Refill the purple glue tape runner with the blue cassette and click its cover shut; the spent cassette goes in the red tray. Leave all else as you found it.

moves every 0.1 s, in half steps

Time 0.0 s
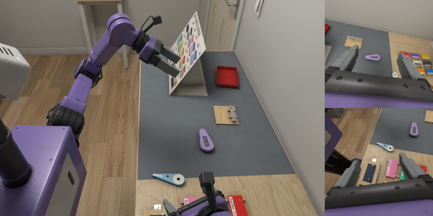C543 R513646332472564572591494541094e471626232 L511617432583554487493487401094e420650470

hold
B501500504
B502500515
B505500530
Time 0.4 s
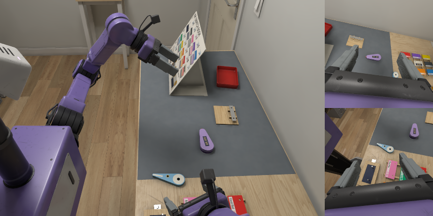C543 R513646335470563571590494544094e473626233 L509617434583554489496487401094e418650470

L498500503 B507500545
R501500506 B509500556
B511501565
L499500502 B512501571
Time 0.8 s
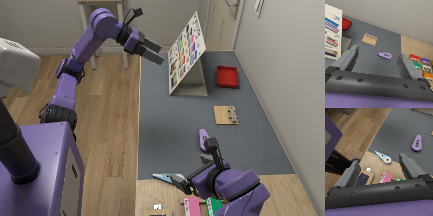C543 R516646352460564566582494556094e492626247 L496617450584554501510487401094e400650472

L499500502 B512501574
B512501573
B512501569
B511501561
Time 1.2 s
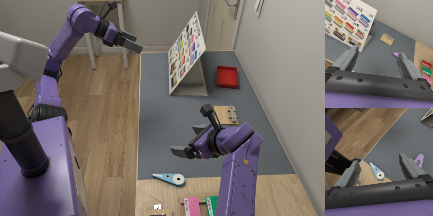C543 R515646377447564556568494573094e514626269 L475617469582554519531487406094e376650469

B509500551
B506500539
L501498498 B504500526
L502498497
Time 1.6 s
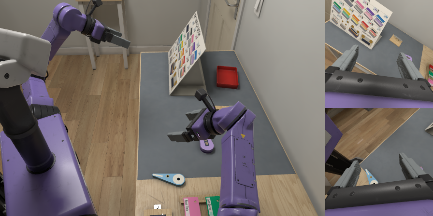C543 R511646392440564548558494581094e525626284 L460617477579554530543487410094e363650465

R501500496
hold
hold
L500500500
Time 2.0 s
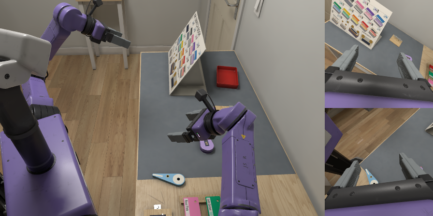C543 R512646391440564549559494581094e525626284 L461617477579554530543487410094e363650465

hold
hold
hold
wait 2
R512500493500502500478 L518510488501512503486
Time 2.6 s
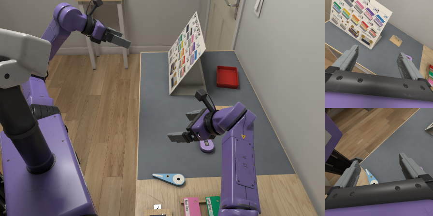C543 R512646391440564549559494581094e525626284 L461617477579554529542487410094e363650465

R526502486498504499500 L541520472499526504500
R548504475497508498500 L571538452502544508500
R565506464497512498500 L595552434502558511500
R582510457494516498500 L610566422503570514500
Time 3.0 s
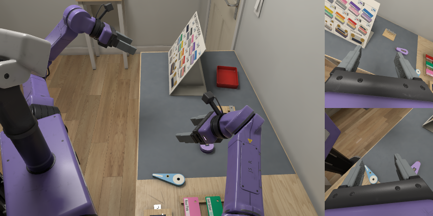C543 R518647388443565550562494578072e525626281 L471622470581558513523490403080e365647466

R594512450494518498500 L618572418503576514500
R599516446494518498500 L619578416504578512500
R602520446495518497500 L616580417505578511500
R601524447493518496500 L613584419508576510500
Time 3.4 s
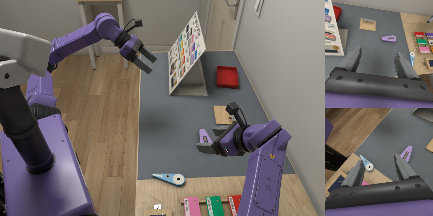C543 R535649379449567554570496571072e524628276 L491635456573565479479492403080e376637470

R599528446492518497500 L611586421509576508500
R599530446492518497500 L609590424509576508500
R599534446492518497500 L608592426510574507500
R598536448494518498500 L605594426511574505500
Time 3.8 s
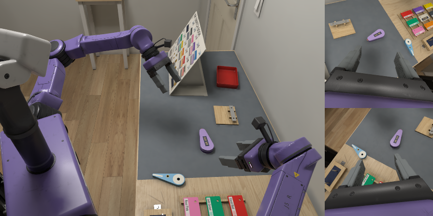C543 R552654370456570556577497564072e524629274 L510650443553571454439494421080e398628471

R597540450494518498500 L604596428512572503500
R595542448494518498500 L603600430513572502500
R592544449492518497500 L601600433513570502500
R585544453494516498500 L597600435512568501500
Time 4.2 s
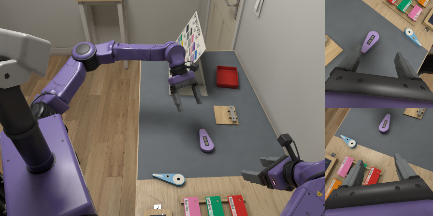C543 R568661361462572558583499555072e525631275 L527666432529576442412497453080e428629464

R576538459494514498500 L589596440511562498500
R557532469496512499500 L572580450509552497500
R539520478 L553560464507538497500
R521510487498504499500 L529534479506522499500
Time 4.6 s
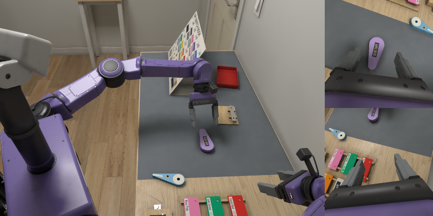C543 R580667355467574559587500549072e526633279 L541681423509579440401499484080e452636447

R508504496498502499500
L504504498
hold
hold
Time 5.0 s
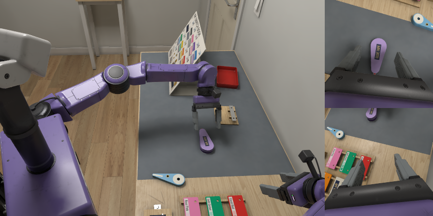C543 R581668354468574559588500548072e526634279 L542683422507580440401500488080e456638443

hold
L501512488500500500497
L501524477498500499497
L502542461
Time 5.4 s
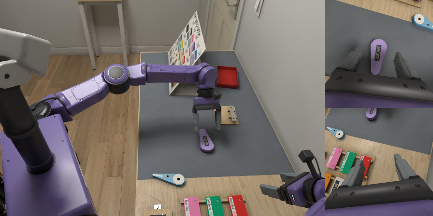C543 R581668354468574559588500548072e526634279 L543684420507580440401500488077e456638443

L502552453
L503554456
L502546468
L502540479
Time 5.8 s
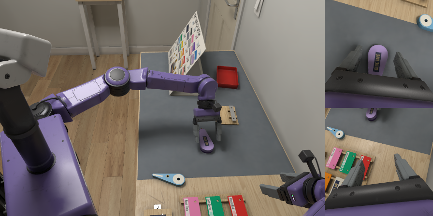C543 R581668354468574559588500548072e526634279 L543693413507580440401500488077e456642444

L502532487
L501522491
hold
hold
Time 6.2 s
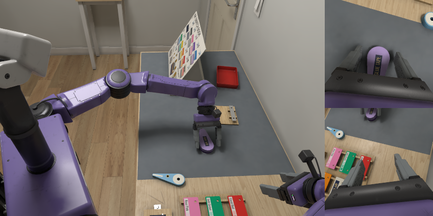C543 R581668354468574559588500548072e526634279 L544697411507580440401500488077e456644444

hold
R492508512 L499500502500500500460
R484520528 L500498500500498500460
R471540553 L508484491500494500460
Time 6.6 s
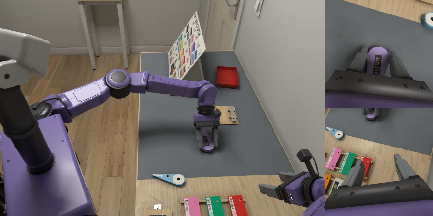C543 R580669356468574559588500548072e527634279 L543697411507580440401500488053e456644444

R462558571 L521468476500486500490
R453576584 L550466444500466500490
R452586586 L573476417500448500490
R452586586 L577490412500444500500
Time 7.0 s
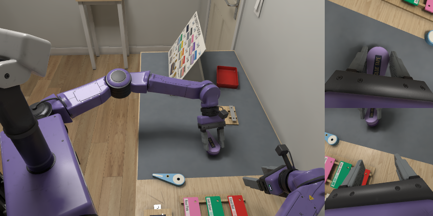C543 R573681369467575558587500549072e528638281 L550693404516580442404499472053e458642441

R455580581 L564498427498454499500
R461562568 L538500458499470497500
R471544550
R484524528
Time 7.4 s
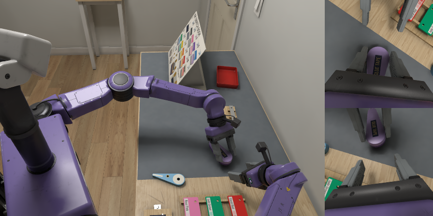C543 R566692381467574558587500549072e529643286 L559693395529580447412500452053e460642437

hold
R498502503
hold
L500500500
hold
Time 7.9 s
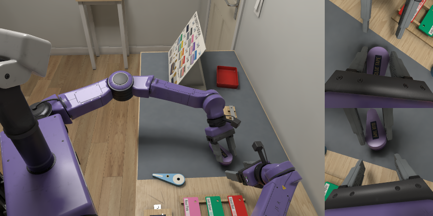C543 R565694383468574559588500548072e529643287 L559693395529580447412500452053e460641437

R497504508
R490516522
R481524535500498500500
R475528544
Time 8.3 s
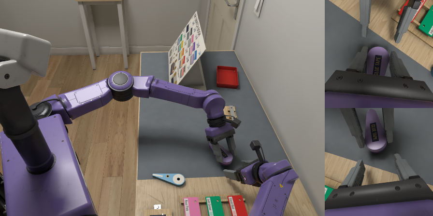C543 R564696386467574558587500549072e529644289 L559693394529580447412500452053e460642437

R477522545
R479514539
R484508528
R489504517
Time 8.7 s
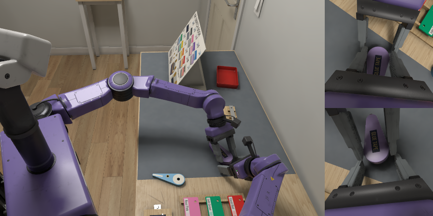C543 R560699392467574558587500549072e530646293 L559693394529580447412500452053e460642437

hold
hold
hold
R500500500500500500460
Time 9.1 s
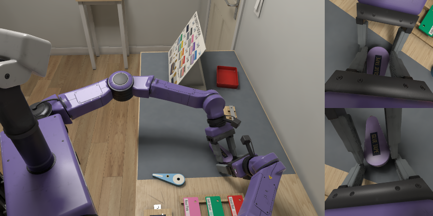C543 R559699393467574558587500549072e530646293 L559693394529580447412500452053e460642437

R500500500500500500460
R500500500500500500460
R500500500500500500490
R500500500500500500490 L500498500
R500500500500500500490 L500494500
L500490500
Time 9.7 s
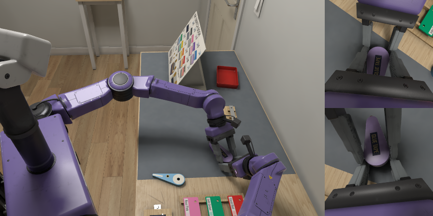C543 R559699394467574558587500549051e530646293 L559693395529580447412500452053e460642437

L500486500
L500480500
R498498499 L499476502
L492466512
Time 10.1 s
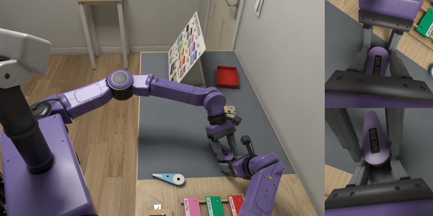C543 R559699393467574558587500549051e530646293 L559689395529580447412500452053e460640437

L481456528500502500500
R500500500495500497500 L465454556
R500502500484500492500 L447458585
R500504500472500484500 L433470607499502502500
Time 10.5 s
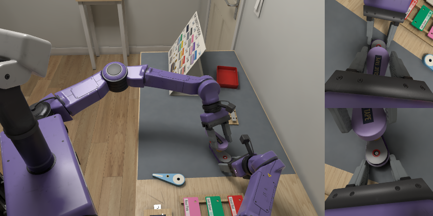C543 R559699393468576556587500549051e530645294 L554683402529580447412501452053e455636444

R500506500464500478500e492448540 L423480617
R501506498460500478500 L426490607e428486567
R502506497458500476500 L440496585
R502506497458500476500 L459500557
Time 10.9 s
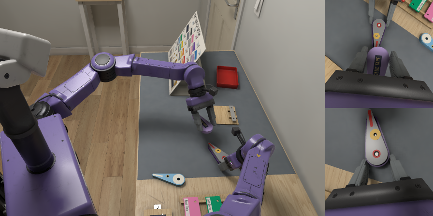C543 R559701393480592535587500549051e528637302 L541680422529579446412500453053e442634456

R502508497458500476500
R502508497460500478500
R501508498462500477500
R501508498471500483500
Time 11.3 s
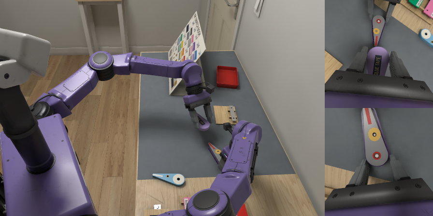C543 R560702393493599513587500549051e525631312 L539680424528579446412500453053e440633458

L500500500
hold
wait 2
R500500500
hold
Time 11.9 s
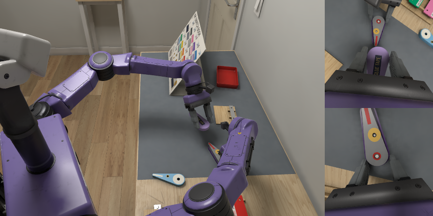C543 R560702393496600508587500549051e523630316 L539680424528579446412500453053e440633458

hold
L500500500
R500500500500500500516
hold
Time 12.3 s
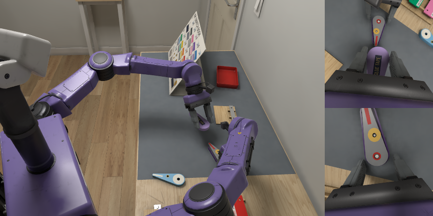C543 R560702393496600508587500549067e523630316 L539680424528580446412500453053e440633458

hold
hold
R498500503505500503500
R494498508516500508500
R489494517531498518500
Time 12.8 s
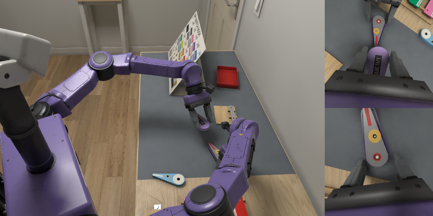C543 R559702393493599513587500549066e524630315 L539680424528579446412500453053e440633458

R484486528549498528500
R483480529557498534500
R485478526555498530500
R489482519540500522500
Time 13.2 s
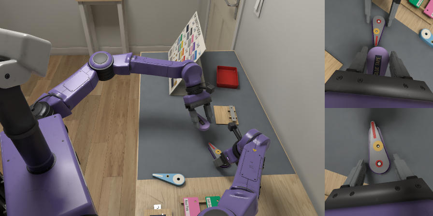C543 R556699398476588541586500551067e528637305 L539680424528580446412500453053e440633458

R494488513525500512500
R498496506511500505460
R499498502503500502460
R500500500500500500460
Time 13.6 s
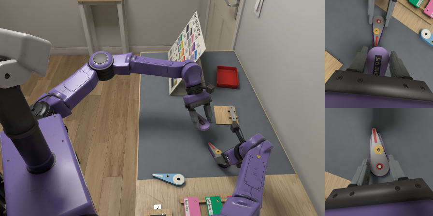C543 R556698399473584547586500550045e529640302 L539680424528579446412500453053e440633458

R500500500500500500490
R500500500500500500490
R500500500500500500490
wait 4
R498490499
R498478499
R498466499
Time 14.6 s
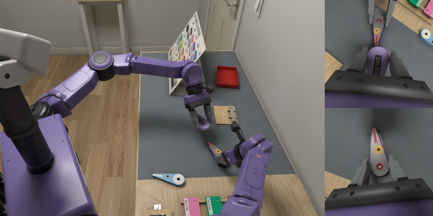C543 R556697399473584547586500550045e529639302 L539680424528580446412500453053e440633458

R499458494500502500500
R492452468500508500500
R486448435500518500500
R475454398500526500500
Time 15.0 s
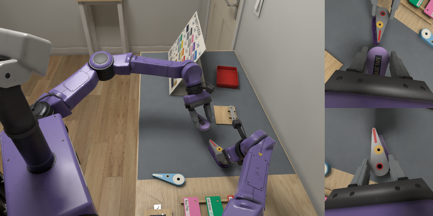C543 R555689395475584548589499546045e528635295 L539680425528579446412500453053e440634458

R470464373501534503500
R464472360501536503500
R464476357499538502500
R464478360499536502500
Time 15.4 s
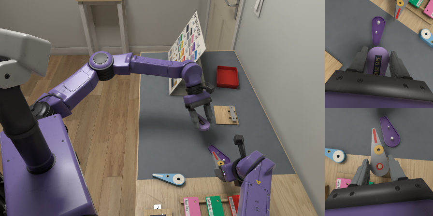C543 R551684375485584553596499529045e522632267 L539680424528579446412500453053e440634458

R466480368499534502500
R471484393499528502500
R479490423499520502500
R487494458499512502500
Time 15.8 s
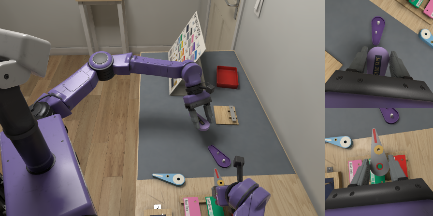C543 R545680354495583555599499510045e511637247 L539680424528579446412500453053e440634458

hold
hold
hold
hold
B500500502
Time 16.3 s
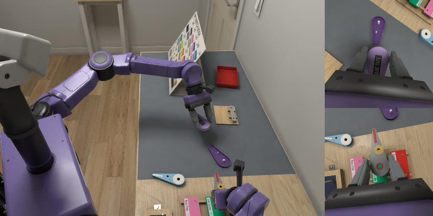C543 R544680351496584555600500507045e510638245 L539680424528580446412500453053e440633458

B501500508
R500500500 B503500518
B505500529
L499502504 B507500539
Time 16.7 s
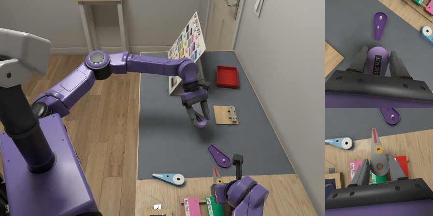C543 R545680357494584555599500511045e515638250 L536680430531580448414500449053e435633460

R499500504 B508500547
L498500503 B509500554
B510501561
B511501568
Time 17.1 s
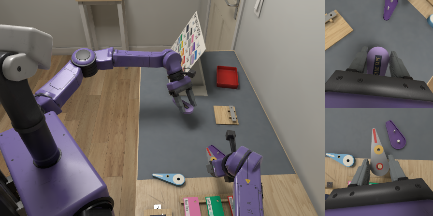C543 R544680376487584553597500524045e531638270 L526680448537580452421500438053e419634464

R499500502 L499500502500498500500 B512501573
B513501577
L497500501 B514501580
B514501582
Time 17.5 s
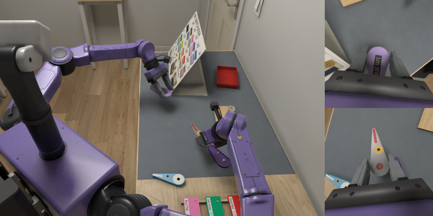C543 R535680411474584548588500548045e548638301 L500680476548580463440500420053e395633466

B514501584
B514501584
B514501582
B513501578
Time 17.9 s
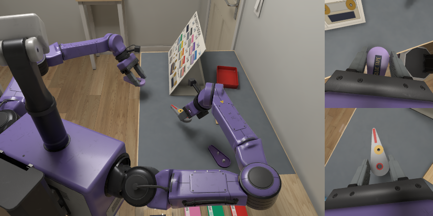C543 R519680443463584540574500568045e558638339 L468680497556580476461500408053e370633461

B513501575
B512501570
B511501564
B509501556
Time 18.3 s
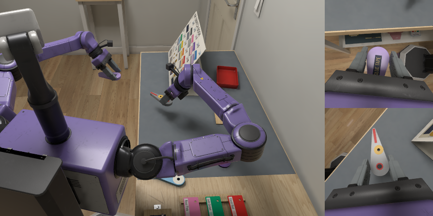C543 R499680466455584532558500581045e559638372 L438680509560579488481500402053e349633453

L501498498 B508501548
L503498499 B507500540
B506500531
R503500499 L503500499 B504500522
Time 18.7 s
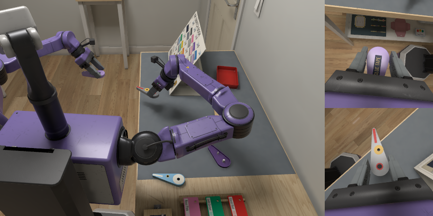C543 R485680477452584526547500588045e556638392 L420680512561579496494500400053e338633446

B502500512
R504498498 L504498498500502500500
hold
hold
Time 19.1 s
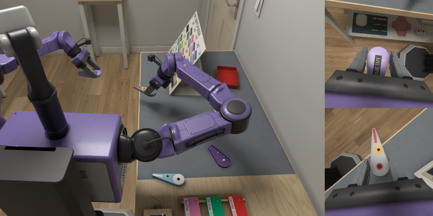C543 R483680479451584525545500589045e555638395 L417680512561580497495500400053e337633444

hold
R498500499
hold
hold
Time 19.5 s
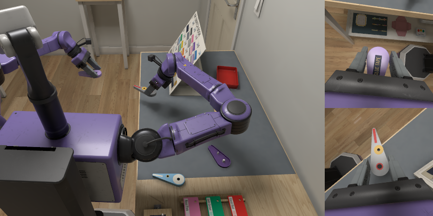C543 R483680479451584525545500589045e555638395 L417680513561579497495500400053e337633445

hold
hold
R519496493500504500500
R543490483500510500500
R581482470500518500500
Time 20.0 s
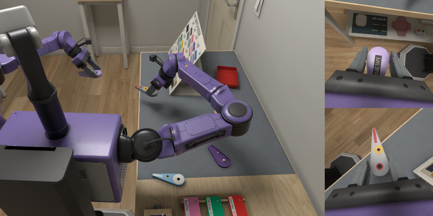C543 R484680478452584526547500588045e556639392 L417680513561579496495499400053e337634445

R609478460498524499500
R632474454498528499500
R642476454497532498500
R648478455497536498500
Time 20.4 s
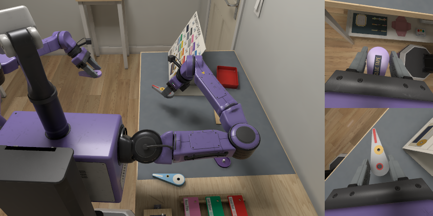C543 R506675471456583533561500580045e559650377 L417680512561579496495500400053e337634445

R651480459498540496500
R656484465498546496500
R658488474497552498500
R661496490497558498500
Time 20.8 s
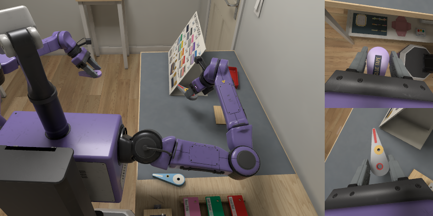C543 R529672465465584542576500565045e558661365 L417680512561579496495500400053e337634445

R661504508497566498500
R658512534497572498500
R649518557498576499500
R633522585499576497500
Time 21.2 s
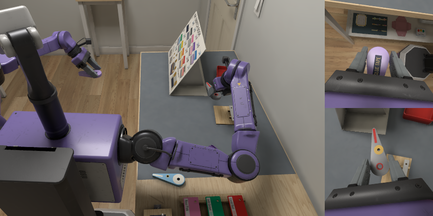C543 R559674469486585550597501526045e558661365 L417680512561580497495500400053e337633445

R617524606502574497500
R599526622502570497500
R584524634502564497500
R569520641502558497500
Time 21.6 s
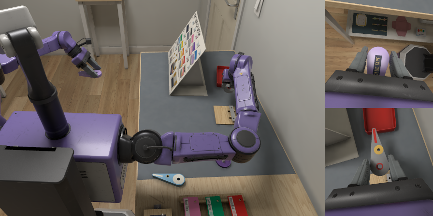C543 R577678488507586551599501485045e559649379 L417680512560580497495500400053e337633445

R560516644505552496500e466422646
R552514644505548496500
R545514637505544496500
R532510613504536498500
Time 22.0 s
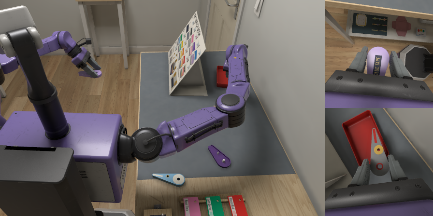C543 R587681512522585547590500457045e551637405 L417680512560580497495500400053e337633445

R521506584504524498500
R510502550502514497500
hold
hold
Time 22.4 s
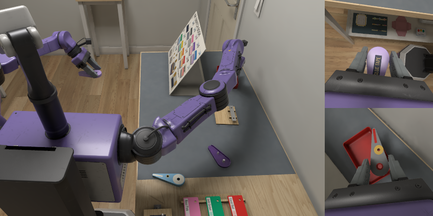C543 R589682523528584545585500447045e542638420 L417680513561580497495500400053e337633445

hold
hold
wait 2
R483516510500490500500
R469534520500482500500
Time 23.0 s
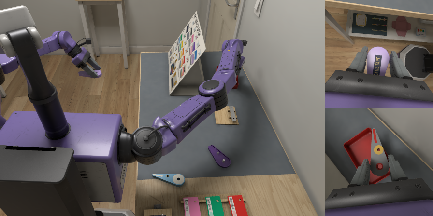C543 R589683524528584546586499448045e542638421 L417680512561580497495500400053e337633445

R465562523500482500500
R474578516502486501500
R487572508
R496552502
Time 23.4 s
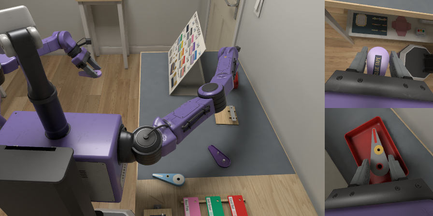C543 R584694527524584548590500456045e542642422 L417680513561580496495500400053e337633445

R498528499
hold
hold
R500502500
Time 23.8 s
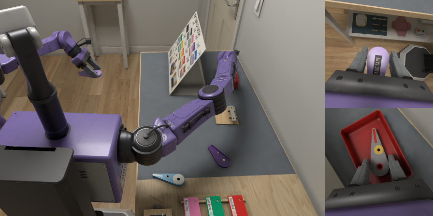C543 R584697527524584549590500456045e542644421 L417680512561579497495500400053e337633445

hold
hold
R500502500500500500513
hold
hold
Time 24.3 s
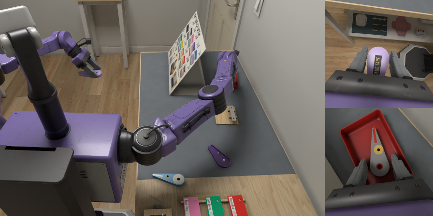C543 R584698527524584549590500456058e542644421 L417680513561580496495500400053e337634445

hold
R500486500
R500464500
R498440484500492500514
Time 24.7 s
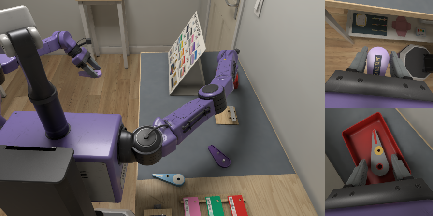C543 R584696527524584549590500456058e542643421 L417680513561580496495500400053e337633445

R494420455500480500500
R487420416498462499500
R474436381500444500500
R456456362499430502500
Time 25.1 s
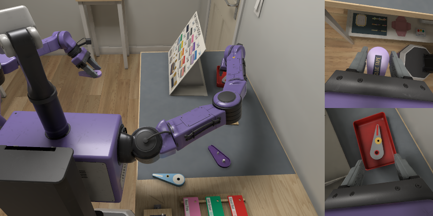C543 R581682512513584553598499478072e551638406 L417680512561579496495499400053e337634445

R435468357499422502500
R411474363499418502500
R388476373499416502500
R370480388499414502500
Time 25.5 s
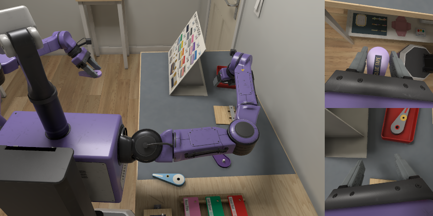C543 R566678489487584553597499525072e559647381 L417680512561579496495499400053e337634445

R357484401499414502500
R347490416499414502500
R341492429498416503500
R336496440498418503500
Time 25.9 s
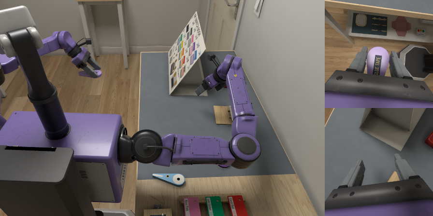C543 R544676477466584543577499564072e559654373 L417680512561580496495499400053e337634445

R333500450498420503500
R332504459499420502500
R332508466499420502500
R333510472499420504500
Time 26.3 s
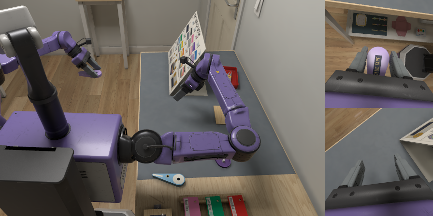C543 R512676469449584519535499594072e559650377 L417680512561580497495500400053e337633445

R334512477499420504500
R335514483499420504500e478436601
R336518489501420503500e463434620
R339520492499420504500e447444636
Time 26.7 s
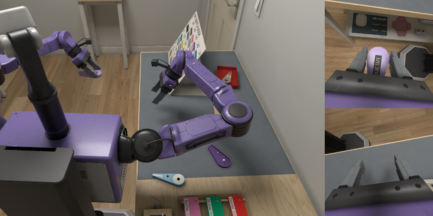C543 R485679466445583494488500599072e556639393 L417680512560580497495500400053e337634445

R342522495498422503500
R349522499498422503500
R357524500499422504500
R375522503499428504500
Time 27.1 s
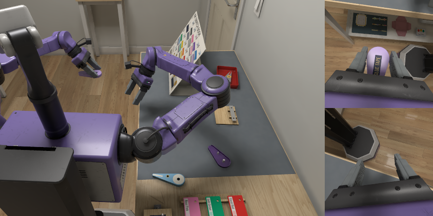C543 R463682466452583471450501587072e542631417 L417680512560580497495500400053e337633445

R401518501499442504500
R434512501501460503500
R464508500
hold
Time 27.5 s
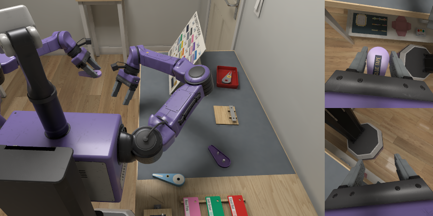C543 R449685466461582458428500569072e530630430 L417680513561579497495500400053e337633445

hold
hold
hold
hold
B499500495
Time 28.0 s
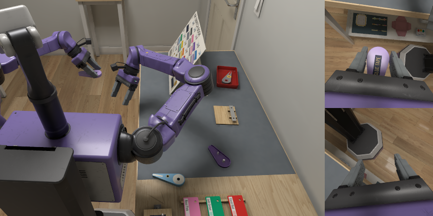C543 R449685466460582459428500569072e529630430 L417680513561579496495500400053e337633445

B498500487
B496500477
B495500467
R504498498 L504498498 B493500458
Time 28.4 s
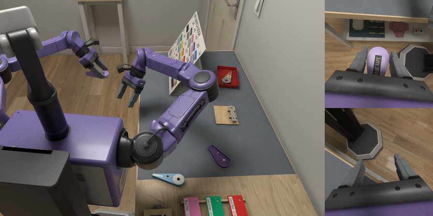C543 R457685462457582462433500574072e533630422 L428680511560579492487500401053e342633448

B492500450
B491501443
L503500499 B490501436
L503500499 B488501430
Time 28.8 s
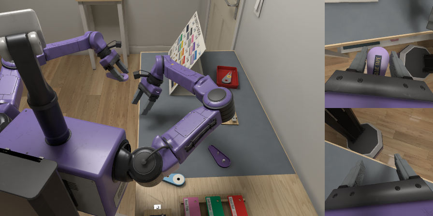C543 R474685451451582470447500585072e542630399 L455680504558579481470499405053e358633457

R501500498 B487501426
B487501422
B487501420
B487501418
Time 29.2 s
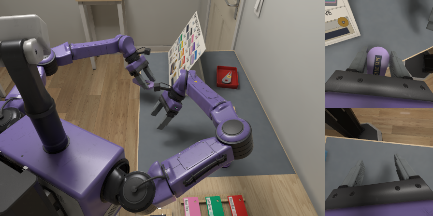C543 R493685431446582482469500595072e547630365 L487680487552580468449499414053e381633464

L500500500 B487501417
B487501418
B487501420
B487501424
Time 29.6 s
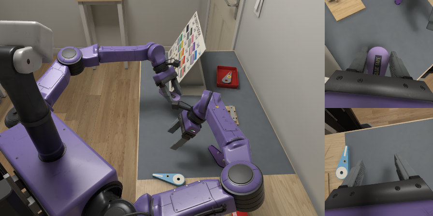C543 R508685406443582496493500600072e544630330 L515680462543580457429499429053e407633466

B488501428
B489501433
B490501439
B491501446
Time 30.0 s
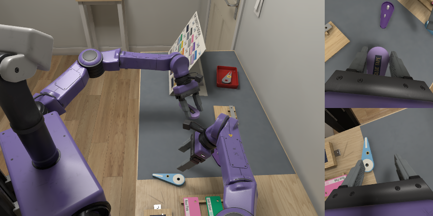C543 R515685385443582507512500599072e535630301 L533680438533580449417499444053e429633462

R499500502 B492501454
B494500462
L498500503 B495500471
B497500480
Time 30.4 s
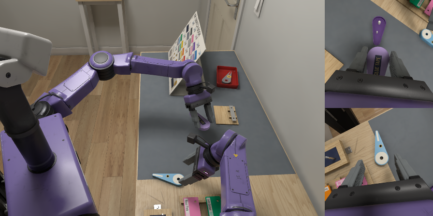C543 R517685374444582513522500598072e527630286 L540680425528580447412500453053e440633458

R499500502 L498500503 B498500490
R498500503 L498500503
hold
hold
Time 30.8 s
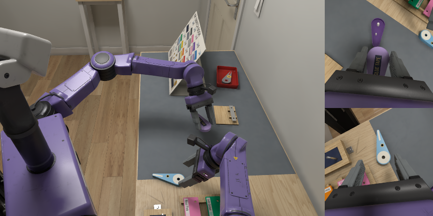C543 R516685372444582513523500597072e526630284 L541680423527579446411500454053e442633458

hold
hold
R490510508500498500488
R480522518500494500500
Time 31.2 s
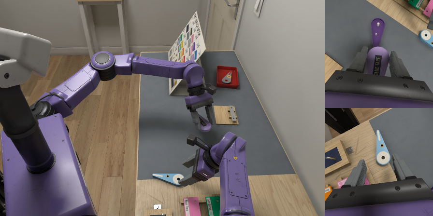C543 R516685372444582513523500597064e526630284 L541680423527580446411500454053e442633458

R474536521
R477540520500494500500
R479544513
R486542507
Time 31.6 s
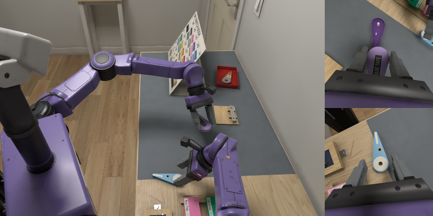C543 R512693376444582511519500598060e527632288 L541680423527580446411500454053e442633458

R489540502
R492536502
R494524501
hold
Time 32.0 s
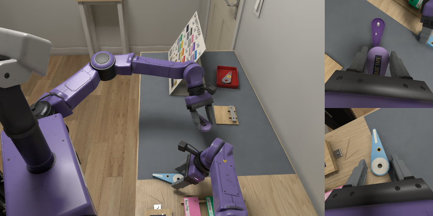C543 R510698376444582511520500598060e528635289 L541680423527580446411500454053e442633458

hold
hold
R500500500500500500460
R500500500500500500460
R500500500500500500460
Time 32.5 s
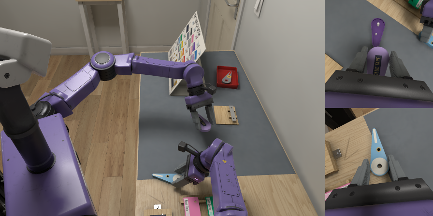C543 R510698376444582511520500598045e528635289 L541680423527579446411500454053e442633458

R500500500500500500490
R500496500500500500490
R500478500500500500490
R509456501500504500500
R548442511500526500500
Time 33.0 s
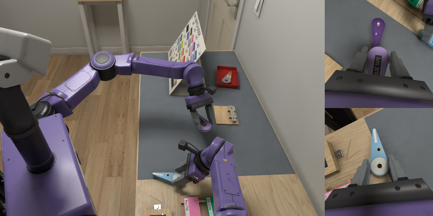C543 R511697376444582511520500598045e527634289 L541680423527579446411499454053e442633458

R592444521500552500500
R632458529500572500500
R651474530500582500500
R657488531500586500500
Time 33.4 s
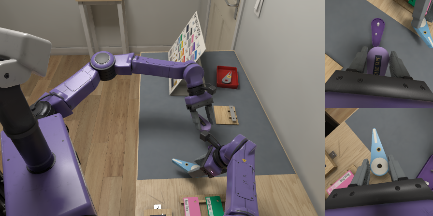C543 R530687380451582530553501585045e527633286 L541680423527580446411500454053e442633458

R654498529501584498500
R629506524501570498500
R597508517501552498500
R557508509501530498500
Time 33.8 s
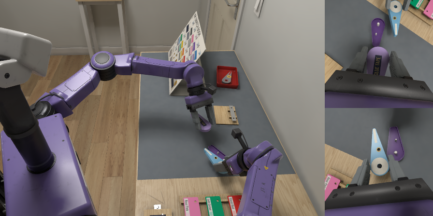C543 R552687385468582548583501555045e527635287 L541680423527580446411500454053e442633458

R525504505
hold
hold
hold
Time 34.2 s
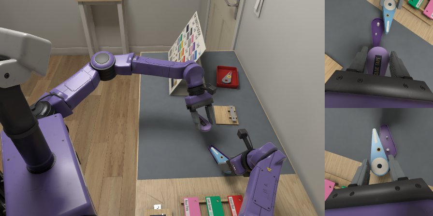C543 R556688385471582550587500550045e527635287 L541680423527579446411500454053e442633458

R500506517
R501510537
R501516559
R501516566
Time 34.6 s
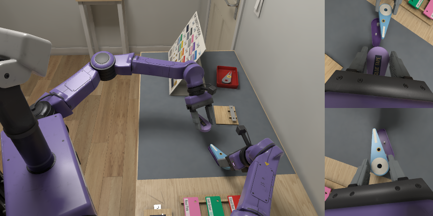C543 R556689390471582549586500550045e528636292 L541680423527580446411500454053e442633458

R501518559
R501518542
R502520523
R500520510
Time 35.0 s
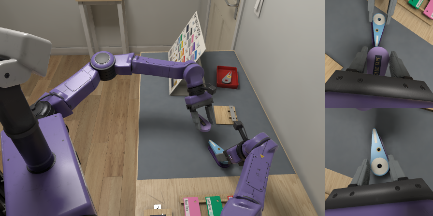C543 R556693399471582550586500550045e528639300 L541680423527580446411500454053e442633458

R501520503
R499520502
R500520500
R500518500
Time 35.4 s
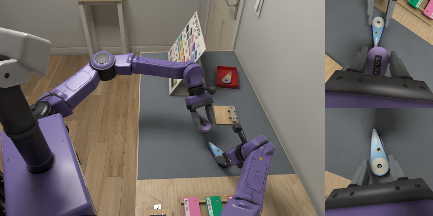C543 R556697399471582550586500550045e528640301 L541680423527579446411500454053e442633458

R500512500
hold
hold
hold
R498502499500500500519
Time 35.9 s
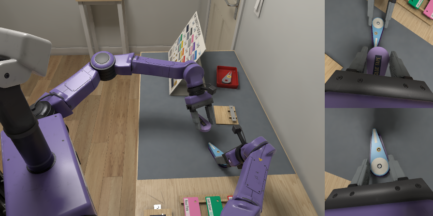C543 R556698399471582550586500550045e528641301 L541680423527579446411500454053e442633458

hold
hold
R500500500
R500488500
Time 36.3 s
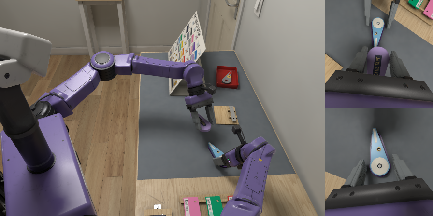C543 R556698399471582550586500550064e528641301 L541680423527579446411500454053e442633458

R500470500
R507452486505500503500 L507502490
R522440460514500507500 L519506472498498499500
R540440433523500513500e503496439 L537516445497496498500
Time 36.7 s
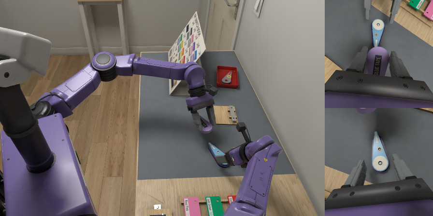C543 R558690396469579553586500550064e528639298 L542681421528579446411499454053e443634457

R551446414529500517500 L556530417495496497500
R550460415529500517500 L559540409493496496500
R540472430524500514500 L551540424495496497500
R525482456516500508500 L534530450496496495500
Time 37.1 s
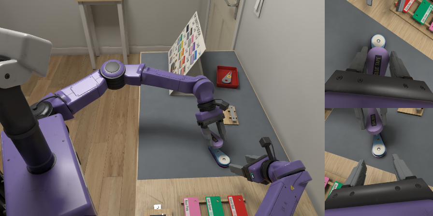C543 R566683382463566565587500550064e528641287 L552687406530577444412499452053e451638450

R512488479 L517516475
L504506493499498497500
hold
hold
L500500500
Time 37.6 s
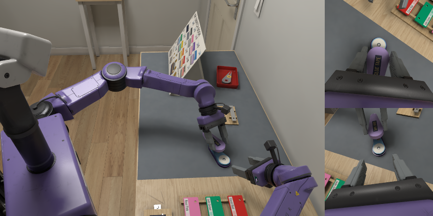C543 R567682380462564566587499550064e528642285 L553688405532576444413500451053e453639449

R499500502499500502460 L502500497
R496502507499500502460 L510506482497500498500
R491506513500500500460 L519512465492500497500
R487510523500500500475 L522520460492500497500
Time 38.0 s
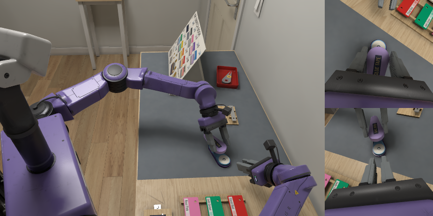C543 R567683381462565566587500550016e528642285 L554689403532576443413500451053e454641447

R480512533 L520524463493500496500
R475514541 L515522474495500497500
R473514547 L511520481
R473516547 L510514485
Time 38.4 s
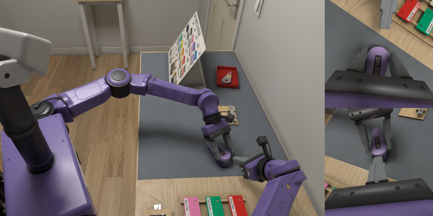C543 R563685387462565566587500550000e529643288 L557693397533573440413500451053e457644444

R473516547 L510512482503500502500
R474516545 L507512486509500504500
R476514539 L504516491514500507500
R482510531 L500516500514500507500
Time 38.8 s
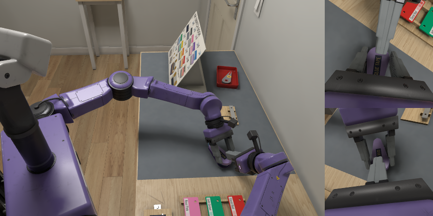C543 R559688395462565566587500550000e529644292 L559695395532575442413500451053e459644441

R485508522 L497516505513500506500
R491504513
R496502507
hold
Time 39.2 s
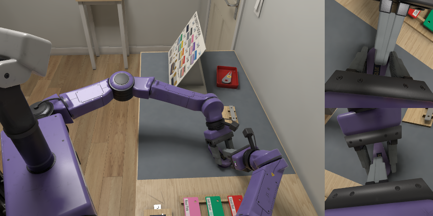C543 R556689398462565566587500550000e529645294 L558697395530579447413500451053e460643439

hold
hold
R497514508
R493526514
R490532518
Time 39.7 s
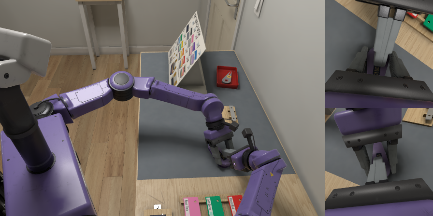C543 R556691399462564566587500550000e529646295 L558697395530579447413500451053e460643439

R492528512
R496524507
R499522502
R500522500
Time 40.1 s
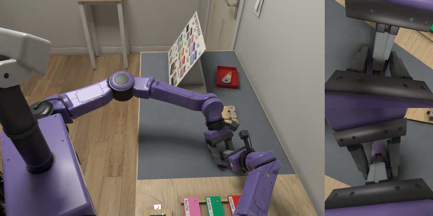C543 R555694401462564567587500550000e529648296 L558697395530579447413500451053e460643439

R500528500
R500528500
R500528500
hold
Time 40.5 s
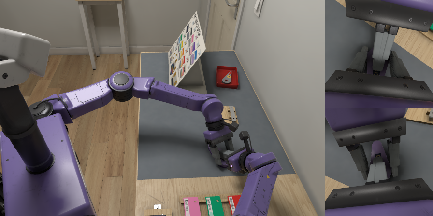C543 R555695401462563568587499550000e529648296 L558698395530580447413501451053e460644439

hold
R501508498
R504488493
R522470464
R540452430498500499540
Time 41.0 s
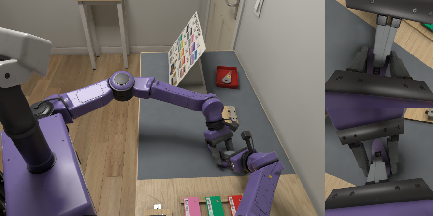C543 R557692398462564566587500550000e529647295 L558697395529579447413500451053e460643439

R555446400500500500540
R560452393500500500540
R550462411500500500530 L500494500
R536472435 L502486501
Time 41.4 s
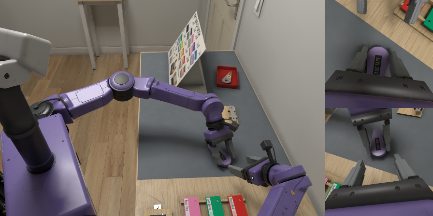C543 R566685383462564567587500549070e528644285 L558697395529580447413500452053e460643439

R520484463 L500480500
L500480500
L498486499
hold
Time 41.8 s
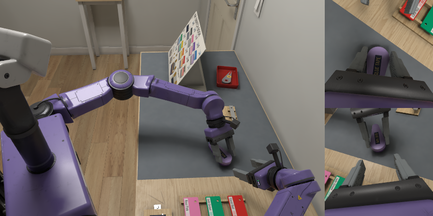C543 R568683378462564567587500550070e528643284 L558694395530580447413500451053e460642439

hold
hold
R501498498 L500506500
R502494497 L500514500
R503490495 L500520500
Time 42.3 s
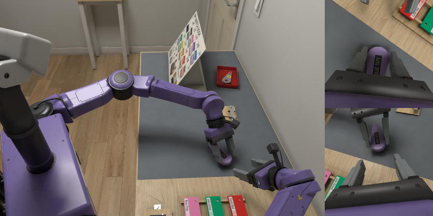C543 R568683378462564567587500550070e528643284 L558695395530580447413500452053e460642439

R504486493 L500518500
R504484491 L500512500
R505480489 L500506500500500500523
R506478487
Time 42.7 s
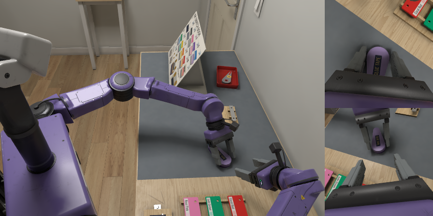C543 R569680376462564567587500550070e528642283 L558697395529580447413500452074e460644439

R508474484 L499498502
R508474484 L497482505
R510474482 L493462510
R508476484 L487432523
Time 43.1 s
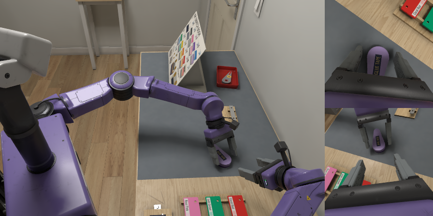C543 R571676374462564567587500550070e528640282 L558695396530580447413500451076e460642440

R508480484 L480410533
R506484487 L476396546
R505486489 L472398549e469446525
R504490491 L474418545e472452520
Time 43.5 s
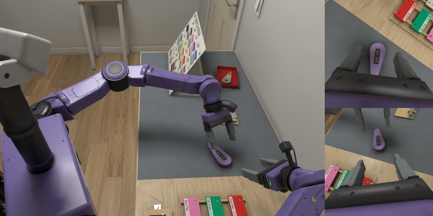C543 R572673371462564567587500550070e527639282 L554679402530579447413500451076e455634444

R503492492 L479442534e478466514
L487468520
hold
hold
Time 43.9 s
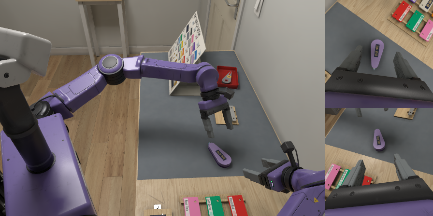C543 R572672370462564567587500550070e527639282 L552671407530579447413500451076e452630446

hold
hold
hold
hold
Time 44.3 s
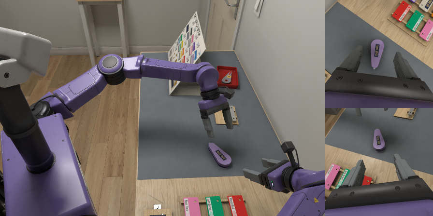C543 R572672370462564567587500550070e527639282 L552671407529580447413500452076e452630446

hold
hold
hold
hold
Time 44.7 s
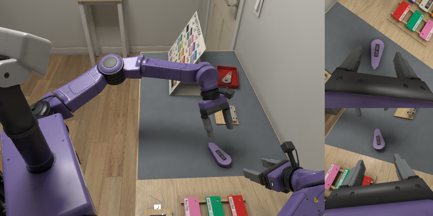C543 R572672370462564567587500550070e527639282 L552671407529580447413500452076e452630446

done
